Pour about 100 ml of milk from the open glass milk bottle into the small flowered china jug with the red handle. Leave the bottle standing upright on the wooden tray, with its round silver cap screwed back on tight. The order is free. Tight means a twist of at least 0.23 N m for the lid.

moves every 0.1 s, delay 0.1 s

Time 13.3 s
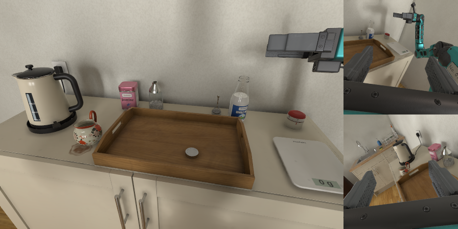C529 R549516352410507544544529585094e595577293 L438512283588507547548485413094e393575227

hold
R503504505500501499500
R508510512500502497500
R515518521499504493500
R521525531499505490500
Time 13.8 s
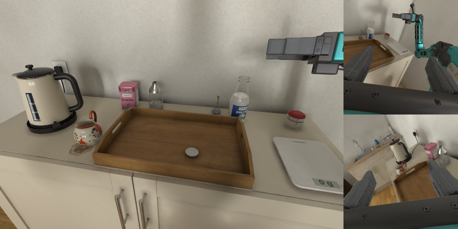C529 R552519355412510546547528584094e595576292 L438512283588507547548485413094e393575227

R526530537499506489500
R528533541499508488500
R529534542499508487500
R530533542499508487500
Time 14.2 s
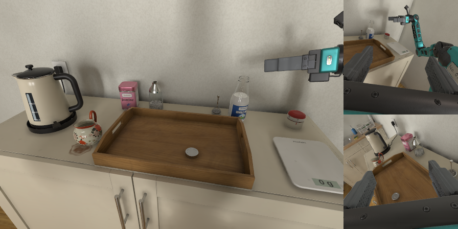C529 R564532372420526554559520578094e598573293 L438512283588507547548485413094e393575227

R530534542499508488500
R530534542499508488500
R529532540500508488500
R527529537500507488500
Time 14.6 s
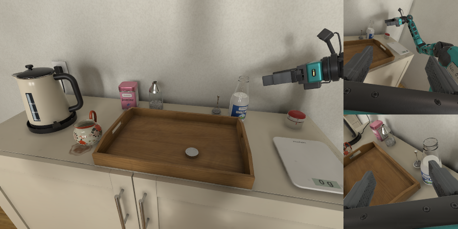C529 R579549392434543562571508570094e601564297 L438512283588507547548485413094e393575227

R522523530499506490500
R516516522500505493500
R509509512500503496500
R504503504
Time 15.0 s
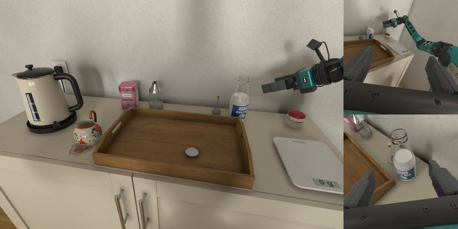C529 R586557402444550566576500565094e602559300 L438512283588507547548485413094e393575227

hold
hold
R499501501
R495505505
R490511511501500501500
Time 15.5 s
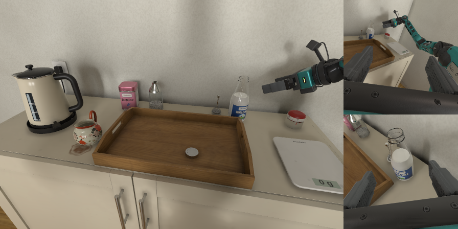C529 R587558402444550566576500565094e602558300 L438512283588507547548485413094e393575227

R484520517
R479527522501500501500
R477529525
R477530527501501501500
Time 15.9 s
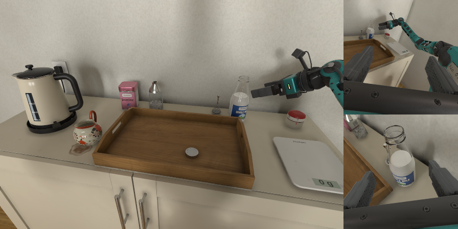C529 R579567411443549566576500565094e597560305 L438512283588507547548485413094e393575227

R477530526
R478529525501500501500
R483523521
R487517515501500500500
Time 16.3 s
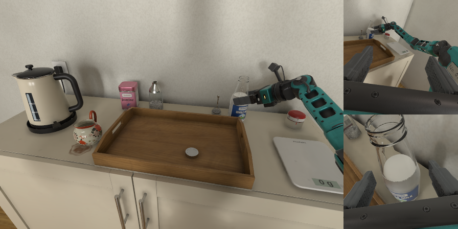C529 R570579421443547567576500565094e589562312 L438512283588507547548485414094e393575227

R490512511
R492510508
R496505505
hold
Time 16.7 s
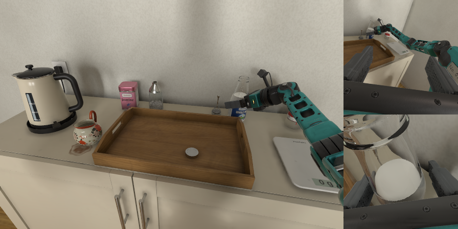C529 R565586427443547567576500565094e582562318 L438512283588507547548485414094e393575227

hold
R500500499
hold
R500500500
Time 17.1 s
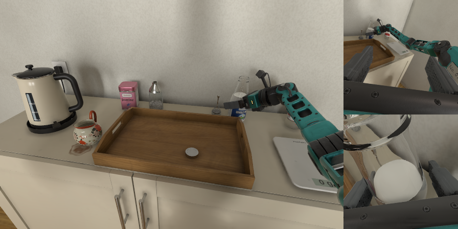C529 R565586427443547567576500565094e582562318 L438512283588507547548485413094e393575227

R500500500500500500460
R500500500500500500460
R500500500500500500460
R500500500500500500460
R500500500500500500460
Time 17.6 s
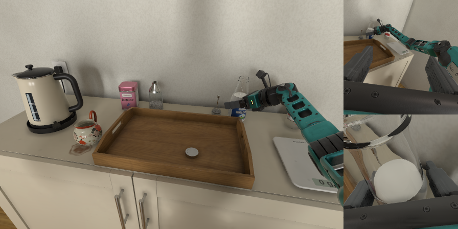C529 R565586427443547567576500565081e582562318 L438512283588507547548485413094e393575227

R500500500500500500490
R500500500500500500490
R500500500500500500490
hold
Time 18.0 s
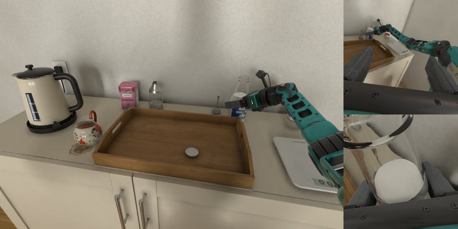C529 R565586427443547567576500565075e582562318 L438512283588507547548485413094e393575227

hold
R500498500
R501491500
R501481500
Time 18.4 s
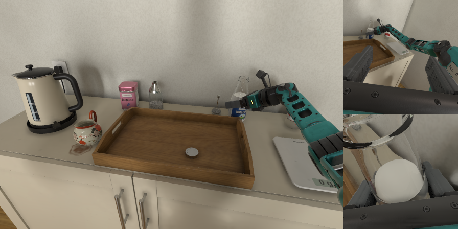C529 R565586427443547567576500565075e582562317 L438512283588507547548485413094e393575227

R500465500e504492501
R500453499
R501447499
R500446499
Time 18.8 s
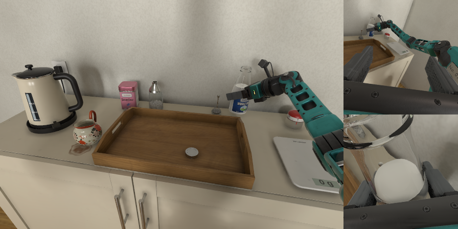C529 R565570427443547567576500565075e585556318 L438512283588507547548485413094e393575227

R494446497
R487448494
R475457489500499500500
R464468485501498500500e500501499
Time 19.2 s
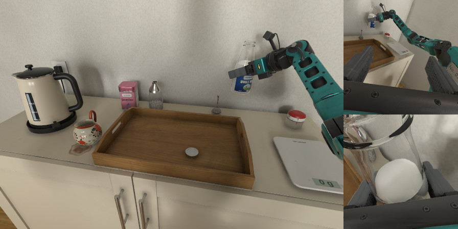C529 R562551426443547567576500565075e586550320 L438512283588507547548485413094e393575227

R455481482501497501500
R452491480500497501500
R451496479500497500500
R451497479
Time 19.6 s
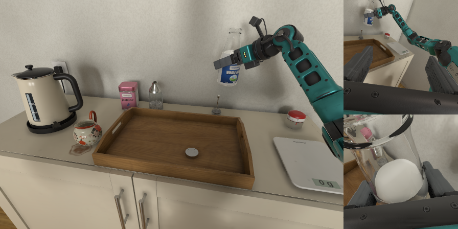C529 R541542418440547565574500567075e586553319 L438512283588507547548485413094e393576226

R451498479500498500500
R450498479500497500500
R450497480500497500500e483510507
R451497480500497500500
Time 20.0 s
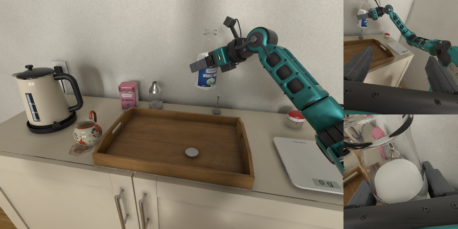C529 R518542409438547563572500570075e581556321 L438512283588507547548485413094e393576227

R452497479500497500500
R452497479500497500500
R451498480500497500500
R451498480
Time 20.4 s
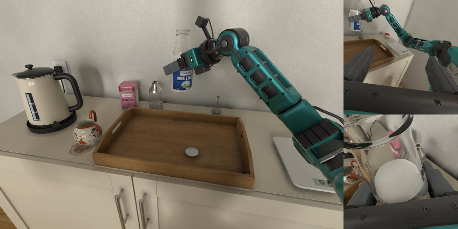C529 R496542401436547561569500573075e571559325 L438512283588507547548485413094e393575227

R452497479500498500500
R452497479500497500500
R451498480501497501500
R451499479500497501500
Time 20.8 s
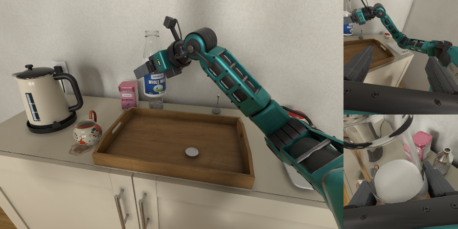C529 R477542393434547559567500575075e561560328 L438512283588507547548485413094e393575227

R452498479500497500500
R452497479499498500500e460501502
R451499479497498502500
R451500479495497503500
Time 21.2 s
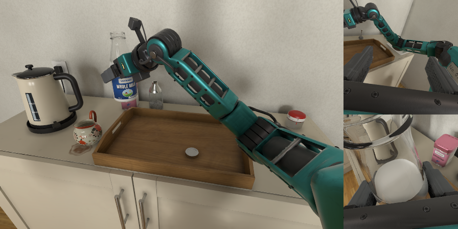C529 R455542385432547556564501577075e545561330 L438512283588507547548485414094e393575227

R452499479492497505500
R452500478489498507500
R452502478487498508500
R454505479484498510500
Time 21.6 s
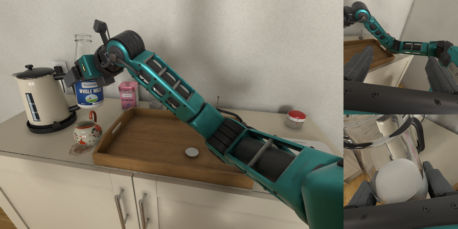C529 R432543376426548548560515578075e528561328 L438512283588507547548485413094e394576227

R460511481482498511500
R467518484482498511500
R475526487481499511500
R481531490481499511500
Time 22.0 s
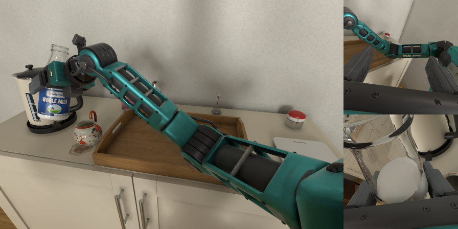C529 R413548368418546533553543573075e515563323 L438512283588507547548485413094e394576227

R486538493481499510500
R491541495482499510500
R494540495483499510500
R495534496485500508500e497518485
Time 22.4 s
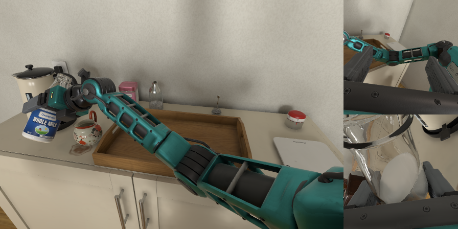C529 R406568365409538518541573555075e513574315 L438512283588507547548485413094e394576227

R496524497489500506500e496512488
R498516498493500504500
R500506499
R501501499499500500500
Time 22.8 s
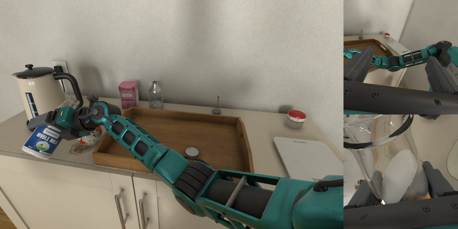C529 R404577364406532513535583544075e511577312 L438512283588507547548485413094e394575227

hold
hold
hold
hold
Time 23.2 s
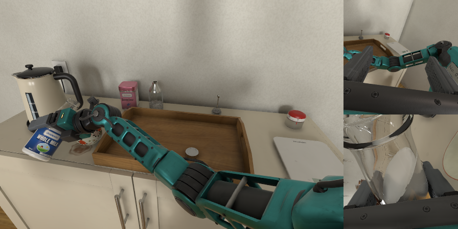C529 R404578364406532513535583544075e511577311 L438512283588507547548485413094e393575227

R500497500499500500500
hold
R501497499
hold
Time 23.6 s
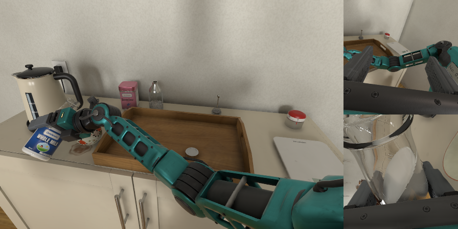C529 R404578364406533513535583543075e511577312 L438512283588507547548485413094e393575227

hold
hold
R500499498497500502500
R500500496494500503500
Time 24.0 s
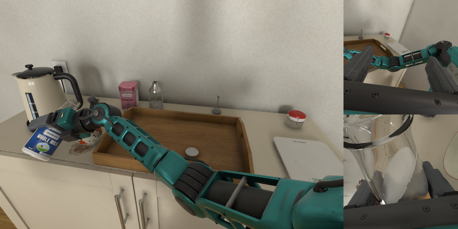C529 R404578363406533513535583543075e512577312 L438512283588507547548485413094e393575227

R500501493491500505500
R500500492489500506500
R499498494489500506500
R499496495489499506500
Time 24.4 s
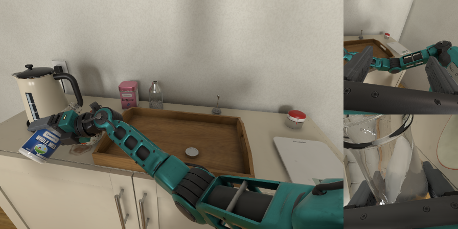C529 R404579361404526509528591530075e511580309 L438512283588507547548485413094e393575227

R498494495489499506500
R498492495490500506500
R498492494491500504500
R498493495493500503500
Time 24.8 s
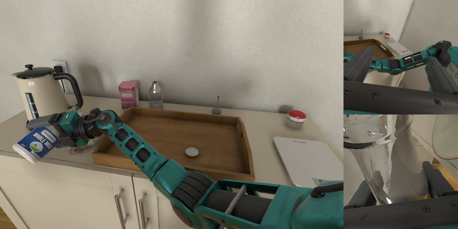C529 R403577359402518504519597515075e510581307 L438512283588507547548485413094e393575227

R499494497496500502500
R500497498498500501500
R500497499499500501500
R500497500499500501500
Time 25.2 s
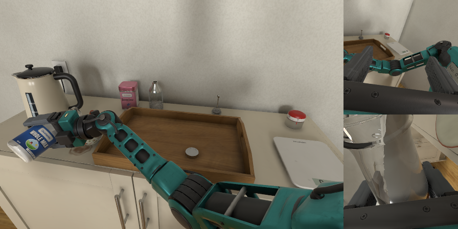C529 R402575358401516503516598510075e510581307 L438512283588507547548485413094e393575227

hold
R501498500499500500500
R500498499498500501500
R500497499
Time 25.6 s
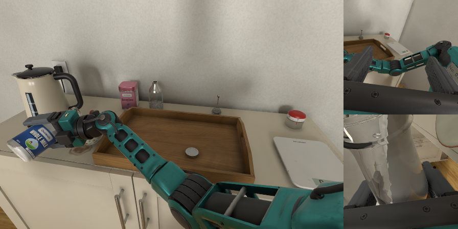C529 R402575358401515503515599508075e509581307 L438512283588507547548485413094e393575227

hold
R501497500499500500500
R501497500498500501500
hold
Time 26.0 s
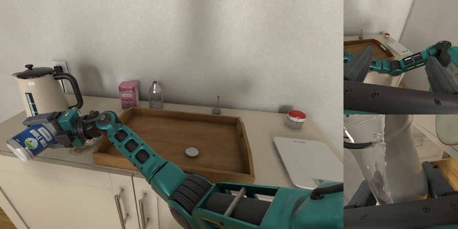C529 R402575357401514503515599507075e509581306 L438512283588507547548485413094e393575227

hold
R500498500499500500500
R500497500498500501500
hold
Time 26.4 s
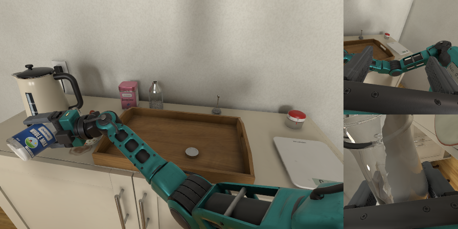C529 R402574358401513503513599505075e509581306 L438512283588507547548485413094e393575227

hold
R500498499499500500500
hold
R501498500
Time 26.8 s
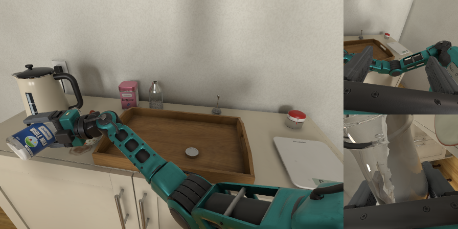C529 R402574358401513503513599503075e509581306 L438512283588507547548485413094e393575227

R502501502503500499500
R503504504507500496500
R503508505513500493500
R504509506517500491500
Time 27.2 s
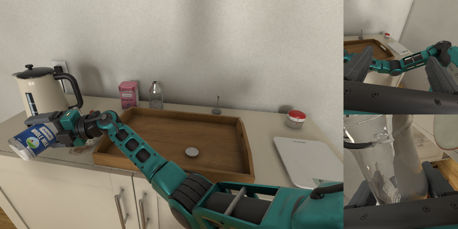C529 R403575358401515503516598509075e510580307 L438512283588507547548485413094e393575227

R504505506518500490500
R504498506518500490500
R504491506519500490500
R505485507519500490500e502491509
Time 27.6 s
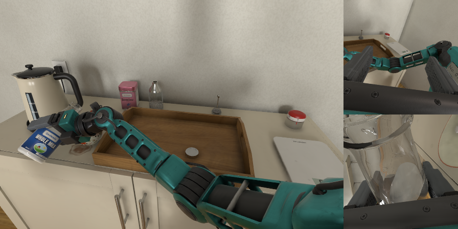C529 R404578362405530511532587538075e513578312 L438512283588507547548485413094e393575227

R507473506518500490500
R509464504518499490500
R510459503519499491500
R512459503519499491500
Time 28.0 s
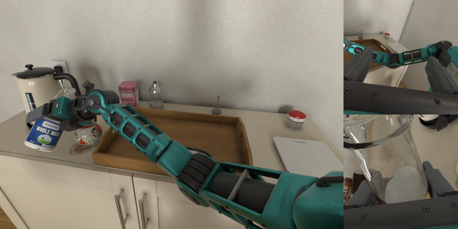C529 R407568364410540519543568559075e514573316 L438512283588507547548485413094e394575227

R518463503519498490500
R525467504519498490500
R533475504519497491500
R539482505519497492500
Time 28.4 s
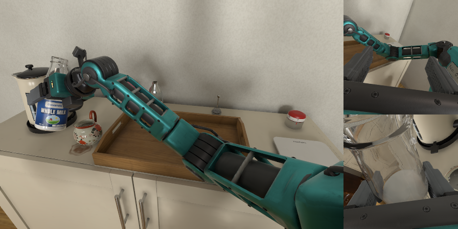C529 R415552365417546530550540576075e518565323 L438512283588507547548485413094e394575227

R543489506518497492500
R544492506517496492500e536501507
R536495505513497493500
R525497503509498495500
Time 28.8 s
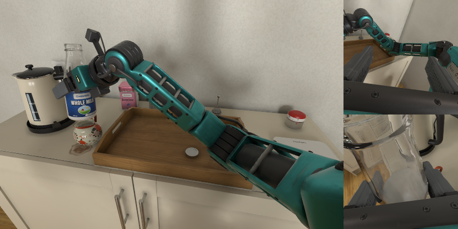C529 R435546368422547541549507587075e536564328 L438512283588507547548485413094e393576227

R512499501
R504499501501500500500
hold
hold
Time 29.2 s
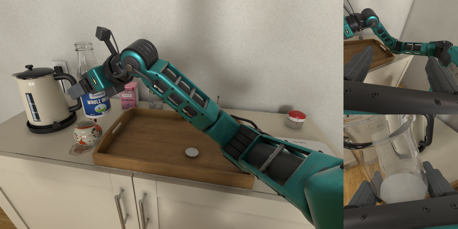C529 R440546368423547543548500588075e539565328 L438512283588507547548485413094e394576227

hold
hold
hold
hold
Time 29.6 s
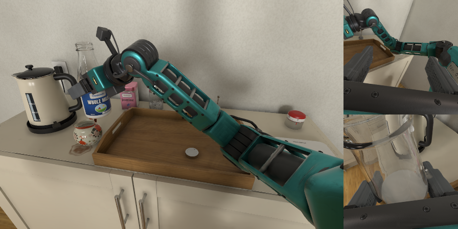C529 R440546369423547543548501587075e539565328 L438512283588507547548485413094e394576227

R500498499501500499500
hold
R501498499500500500500
hold
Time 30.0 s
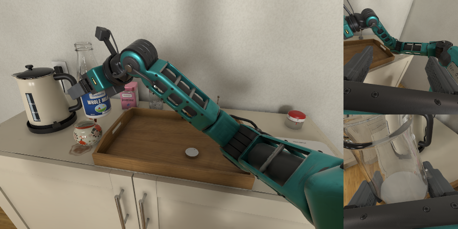C529 R440546368423547543548500587075e539564328 L438512283588507547548485413094e394576227

hold
hold
hold
hold
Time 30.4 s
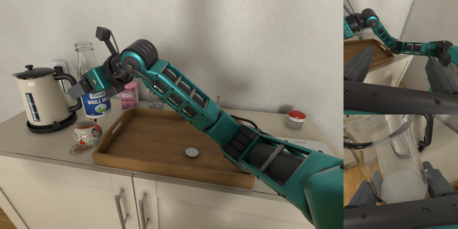C529 R440546368423547543548500587075e539565328 L438512283588507547548485413094e394576227

hold
hold
hold
R508499500500499500500
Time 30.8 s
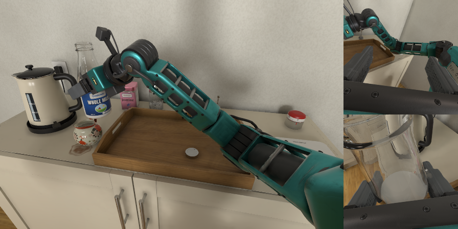C529 R440546368423547543548500587075e539565328 L438512283588507547548485413094e394576227

R517500501500498500500
R528504502500497500500
R534512503500497500500
R533525503500497500500
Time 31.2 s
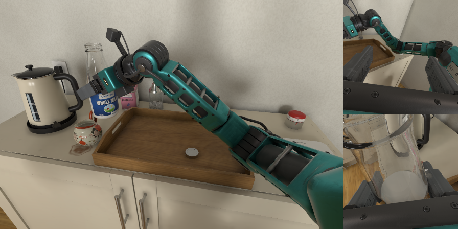C529 R447547369422547541546500589075e546566328 L438512283588507547548485413094e394576227

R528536502500497499500
R519544501
R512546501
R507543500
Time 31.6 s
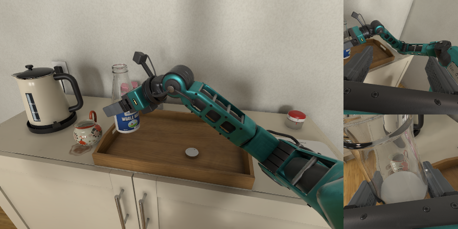C529 R459562370420547538543500590075e561572322 L438512283588507547548485413094e393576226

R506536500
R504526500
R503517500
R502511500
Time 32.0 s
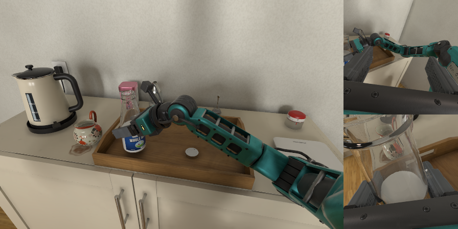C529 R462579370420547538543500590075e566577316 L438512283588507547548485413094e393576226

R502508500
R501504499
hold
hold
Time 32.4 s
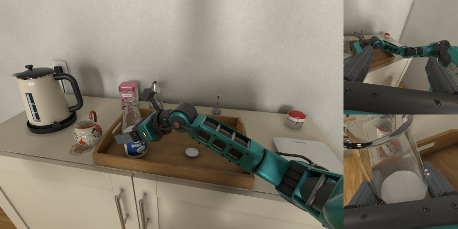C529 R462584370420547538543500590075e567579314 L438512283588507547548485413094e393576226

hold
R500500500500500500519
hold
R500500500500500500500
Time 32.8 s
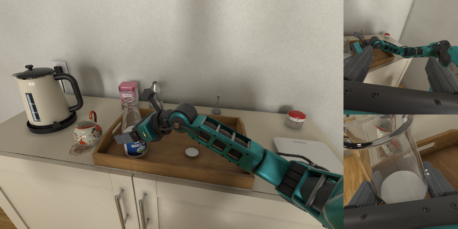C529 R462584370420547538543500590076e567579314 L438512283588507547548485413094e393576227

hold
hold
hold
hold
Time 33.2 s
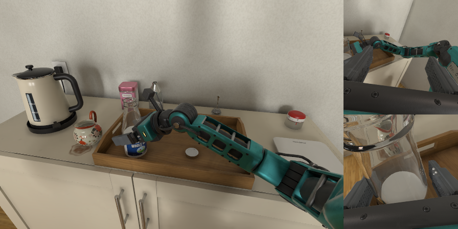C529 R462583370420547538543499590094e567579314 L438512283588507547548485413094e394576227

hold
R502499499
R508495496
R517490492
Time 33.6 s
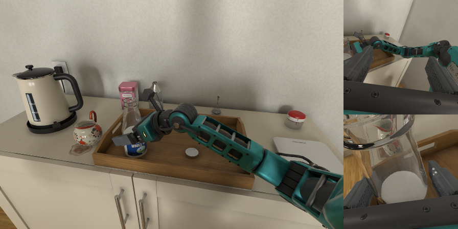C529 R463583370420547538543500590094e569578314 L438512283588507547548485413094e394576227

R528485487
R536481486501500498500
R534484488508495490500
R528491493517489481500 L500501501
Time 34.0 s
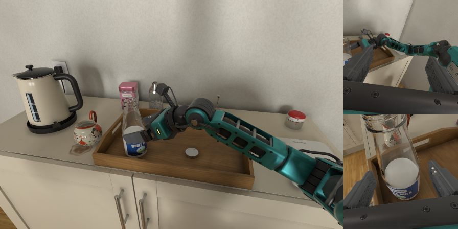C529 R476576365422549539542496591094e583570312 L438512283588507547548485413094e393576227

R523496498523484474500 L502505508499498501500
R520500501524481470500 L505510516499496503500
R519502502522479469500 L508516525499494504500
R518503502519476469500 L510522534498492505500
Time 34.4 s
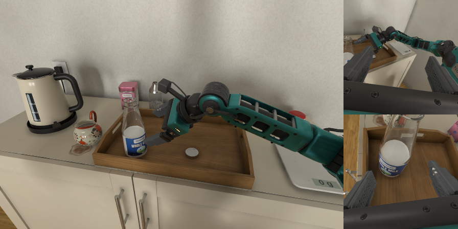C529 R485575364433563539514459590094e587560315 L439515287586509550551485415094e394576227

R518504503516473469500 L512526541497490506500
R518505503514471470500 L513528544497489507500
R518506501512468471500 L513529545497489508500e510502514
R519506501509467471500 L513529545497489508500
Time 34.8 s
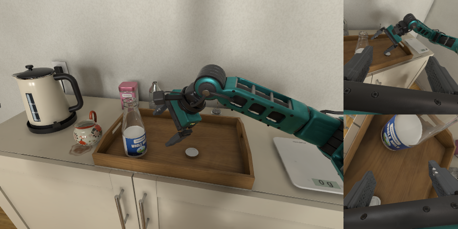C529 R493577364453581535456444570094e585554320 L445526304577519561563487424094e397577230

R520507502506465473500 L513529545497489507500
R520508501502464475500 L512529544497489507500
R521509501499463476500 L513529544497489507500
R521509501497462478500 L512528544497489507500
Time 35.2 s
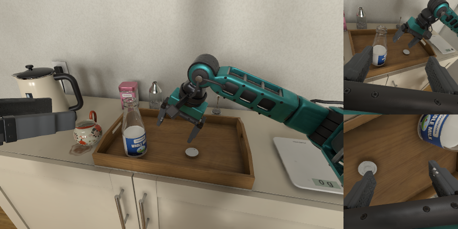C529 R503580365477595521406473522094e579550325 L451540326562531572577493437094e404577239

R520509501494462482500 L511525540497489507500
R518508500493464485500 L510522535498490506500
R514506500494472490500 L507517526499493504500
R509504500495481494500 L504511517499496503500
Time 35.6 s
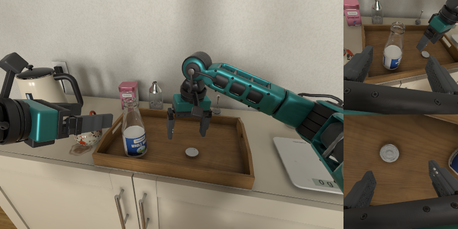C529 R511584365495600506404496474094e576549327 L456550341549539578585498448094e409576245

R504502500497490497500 L502505509
R501500500
L500500500500499500500
hold
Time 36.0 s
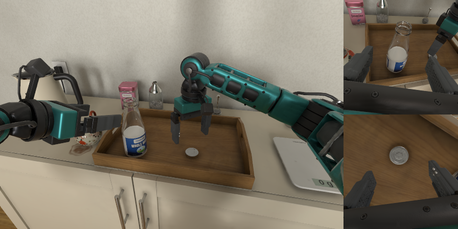C529 R514585365499600500410499457094e574548327 L457553346545541580587500451094e411576248

hold
hold
hold
R500501500
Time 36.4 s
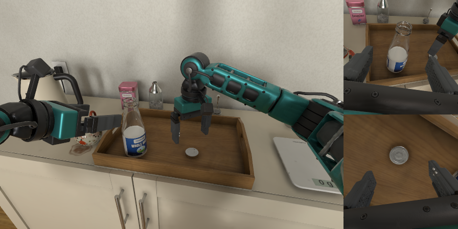C529 R514584365499600500410499457094e575548327 L457553346544541580588500452094e411576248

hold
R500501500
hold
hold
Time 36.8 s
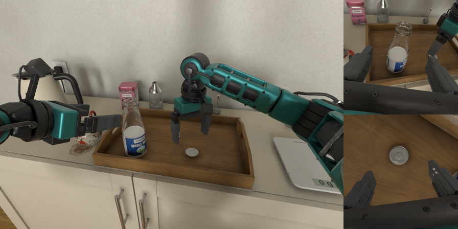C529 R514585365499600500410499457094e575548327 L457553346544541580588500452094e411576248

R501504499500500500468 L503505505501500499500
R501507498 L507511512502500499500
R502511497 L512518520503500498500
R503515496 L515522526504500497500e521510505
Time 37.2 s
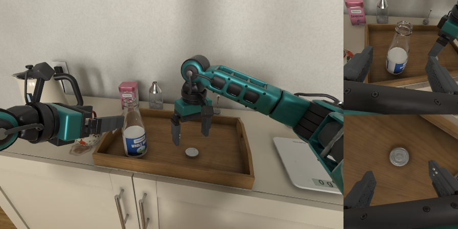C529 R514587364499600500410499457094e576549327 L460557350545538581588500452094e415578249

R503517496 L516526530505500498500
R502517496500500499500 L517528531505500498500
R501515497 L516527530504500498500
R501512499 L515525527504500498500
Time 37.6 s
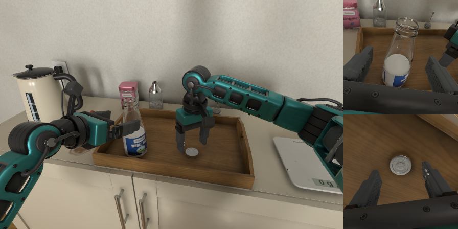C529 R515594362500600500410500457064e577551325 L467568363546531583587500451094e425579252

R501509500 L512520522
R500507499 L509515516502500499500
R500506500 L506510512502500499500
R500505500 L504508510
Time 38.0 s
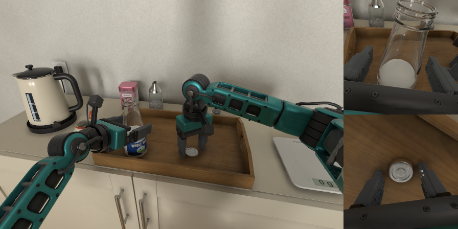C529 R515598362500600500410500457062e578552325 L472576371547527584587500451094e429578255

R500503500 L503505506
hold
hold
R500500500500500500460 L500500500500500499460
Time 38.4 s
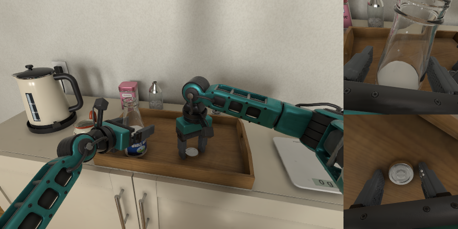C529 R515599362500600500410500457062e578552325 L473578374547526584587500451094e431577257

R500500500500500500460 L500500500500500500460
R500500500500500500460 L500500500500500500460
R500500500500500500460 L500500500500500500460
R500500500500500500490 L500500500500500500460
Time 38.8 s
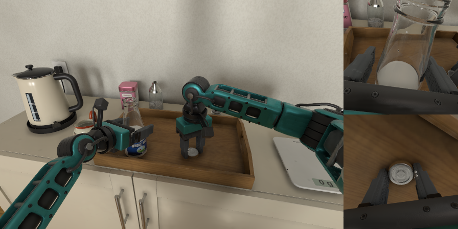C529 R515599362500600500410500457043e578552325 L473578374547526584587500451082e431577257

R500500500500500500490 L499500500500500500460
R500500500500500500490 L499500500500500500490
L499500500500499500490
L499500500500499500490
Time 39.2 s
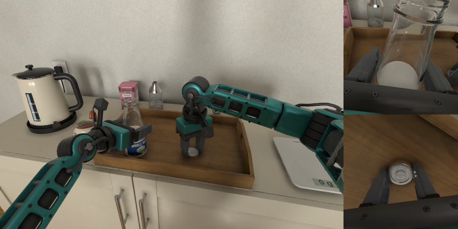C529 R515599362500600500410500457043e578552325 L473578374547526584587500451074e431577257

hold
R499499500
R497491500
R495480501
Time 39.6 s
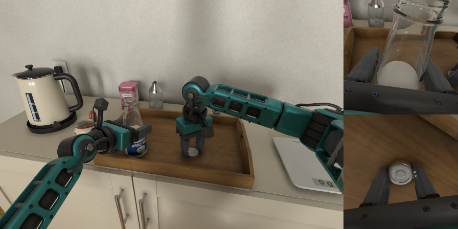C529 R515599362500600500410500457043e578552325 L473578374546526585588500452074e431577257

R491467502500501500500
R488457502e488484510
R486452502500501500500e487474512
R487450502500502500500e485469512
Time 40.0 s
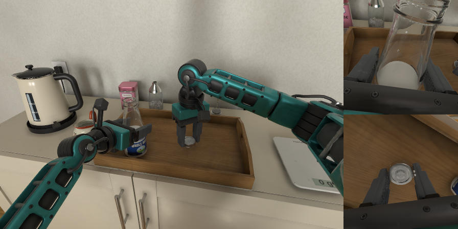C529 R511583363500600500409500458043e572544329 L473578374546526585588500452074e431577257

R486450502500502500500e485466510
R486451502e484462509
R484451503500501500500e481462506
R479453504500500500500e476462505
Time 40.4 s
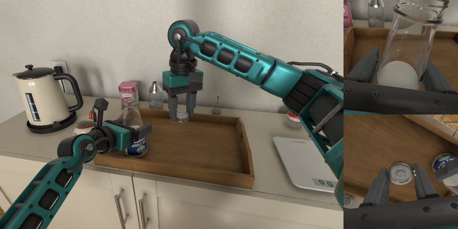C529 R505563364500600500408500460043e567533332 L473578374547526585588500452074e431577257

R470461505500497500500e470462503
R461470506500494500500e462463501
R454481508500491500500e456468498
R451491509501489500500e452477496
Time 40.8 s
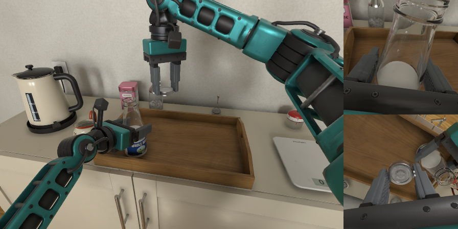C529 R490544367501600499411500455043e548512334 L473578374546526585588500452074e431577257

R451497510501488501500
R454500509501489501500
R464502506501491500500
R476502504500494500500
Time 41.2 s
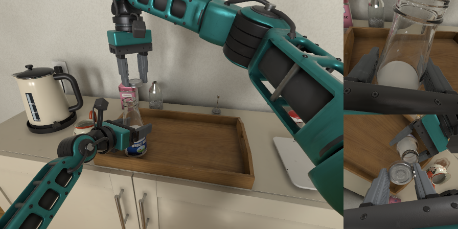C529 R472543371500600500419500442043e531509332 L473578374546526585588500452074e431577257

R489502502
R497502501500499500500 L500500500
R500501500
hold
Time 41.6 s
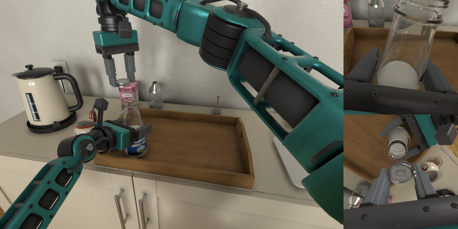C529 R465543372500600500422501437043e522509330 L473578374546526585588500452074e431577257

R501501499
R504504496
R507509493500500501500
R509515491
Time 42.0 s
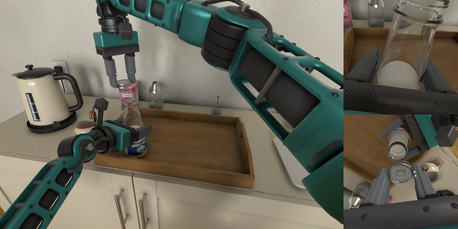C529 R466545371500600501422501437043e527510332 L473578374546526585588500452074e431577257

R509519490
R506517493
R503512498
R501509500
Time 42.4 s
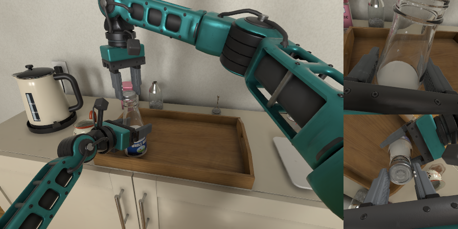C529 R469552367500600501422500437043e533514334 L473578374546526585588500452074e431577257

R500508500499501500500
R499505500500509500500
R500503501500520500500
R500503501499530500500
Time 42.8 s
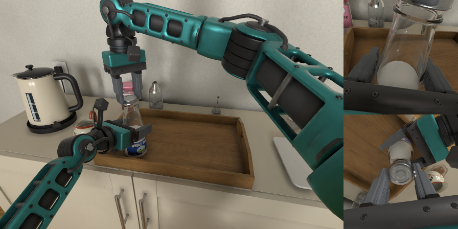C529 R470554367500600500419500442043e534514334 L473578374547526585588500452074e431577257

R500504501500538500500
R500504501500546500500
R500504501500551501500 L500500500
R501504501500552500500e503496499
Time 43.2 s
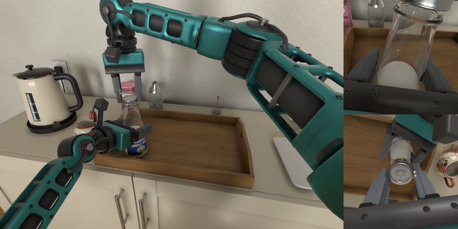C529 R470554367500600500400500494043e533514334 L473578374547526585588500452074e431577257

R501503501500552500500
R501503500500553501500
R501503500500553501500
R500503500500553500500
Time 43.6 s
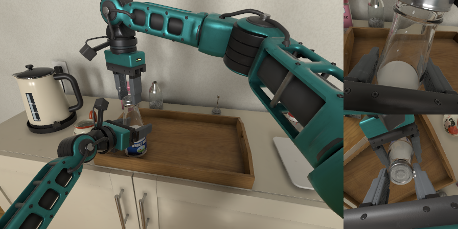C529 R470554367500600500433500574043e534512334 L473578374546526585588501452074e431577257

R500504500500553500500
R500503500500552500500
R500503500500552500500
R500503500500553500500
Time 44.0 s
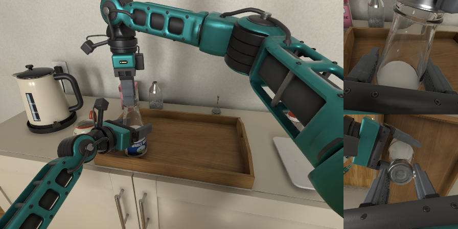C529 R470554367500600500506500600043e534512334 L473578374546526585588500452074e431577257

R500503500500553500500
R500503500500553500500
R500503500500552500500e501496499
R500503500500552500500
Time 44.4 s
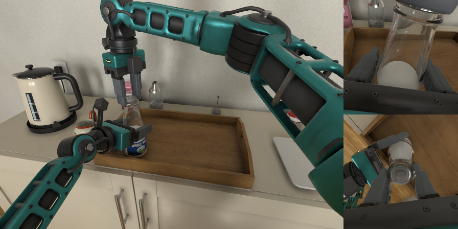C529 R470554367500600500569500572043e534511333 L473578374546526585588500452074e431577257

R500503500500553500500
R499503500500553500500
R499503500499552500500
R499503500499553500500
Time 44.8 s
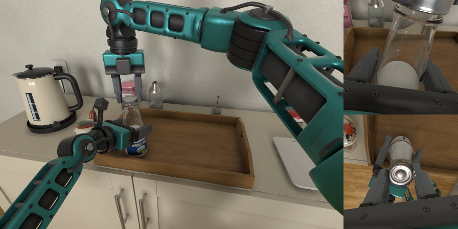C529 R470554367500600500600500501043e534510333 L473578374547526585588500452074e431577257

R499503500500552500500
R499503500500544500500
R499503500500535500500
R499503500500528500500e500496499
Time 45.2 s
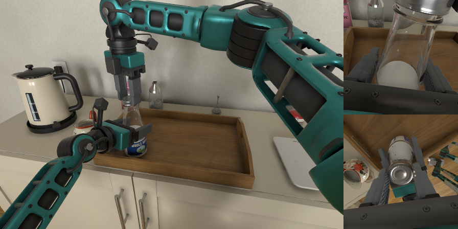C529 R470554367500600500571500429043e534509333 L473578374547526584587500451074e431577257

R499503500500522500500 L499500500500499500500
R499503501500513500500
R500503501 L499500501
hold
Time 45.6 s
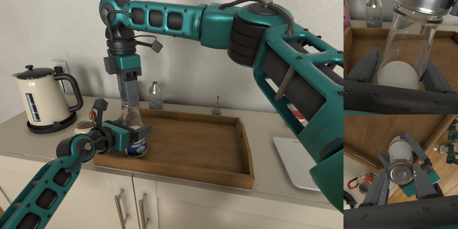C529 R469555367500600500552500415043e534508332 L473578374548526584587500450074e431577257

hold
R500503501500502500528 L499500501500498500520
hold
hold
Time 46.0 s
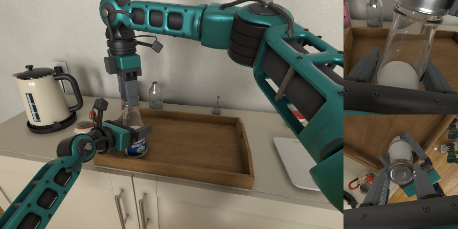C529 R470555367500600500551500414048e534508332 L473578374548526584587500451074e431577257

hold
hold
hold
hold
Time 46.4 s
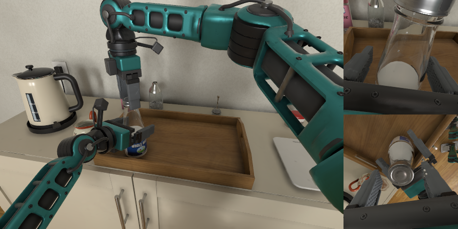C529 R470556367500600500550500414070e534508332 L473578374547526585588500452094e431577257

hold
hold
hold
R499498500 L500500498
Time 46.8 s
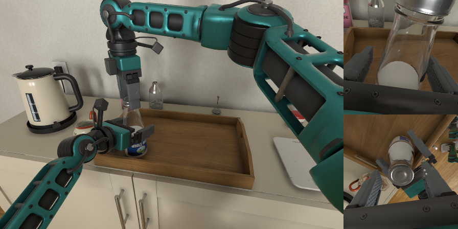C529 R470555367500600500550500413070e534508332 L473578374547526585588500452094e431577257

R499492500 L496499492
R500485499 L491497485
R503476495 L486493475
R507470490 L482490467499501500500
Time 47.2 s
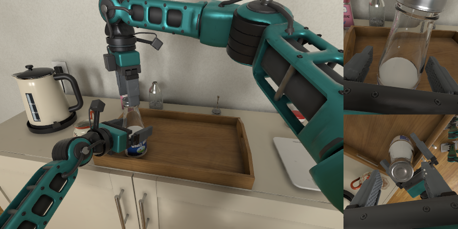C529 R469552367500600500550500413070e534507332 L471578370546526585588500452094e429580254

R514474480 L480485463496501502500
R520481472 L481479464493500504500
R522487470 L484475469490500505500
R520491471 L486473475489500506500
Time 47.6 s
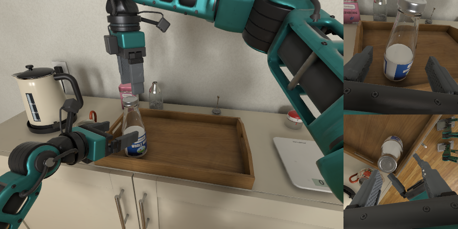C529 R476540357500600501550501414070e545501330 L462570353545534582588500452094e416582245

R514495478 L490479482491500505500
R509497486 L494486488493500503500e493490506
R504499493499500500500 L497493494
hold
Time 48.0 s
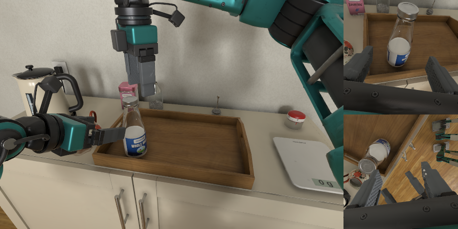C529 R481538349500600501550501414070e551500329 L458562346543546578588500452094e412578247

R500500500
hold
hold
hold
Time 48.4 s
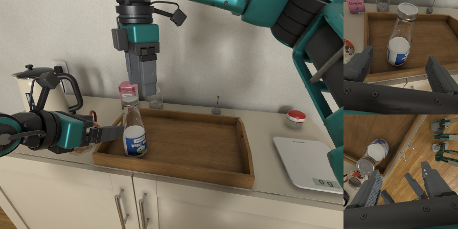C529 R482538348500600500550500413070e551500329 L458561346543547577588500452094e412577247

hold
hold
hold
hold
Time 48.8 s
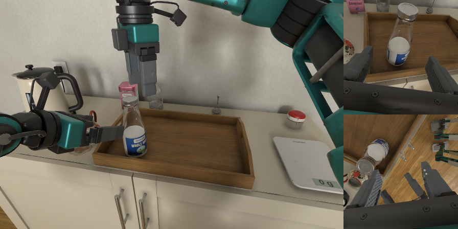C529 R482538348500600500550500413070e551500329 L458561346543547577588500452094e412577247

hold
hold
hold
hold
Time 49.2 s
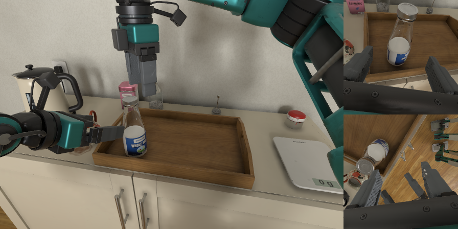C529 R482538348500600500550500413070e551500329 L458561346543547577588500452094e412577247

hold
hold
hold
hold
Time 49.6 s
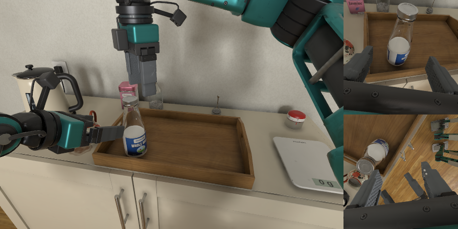C529 R482538348500600500550500413070e551500329 L458561346543547577588500452094e412577247

done
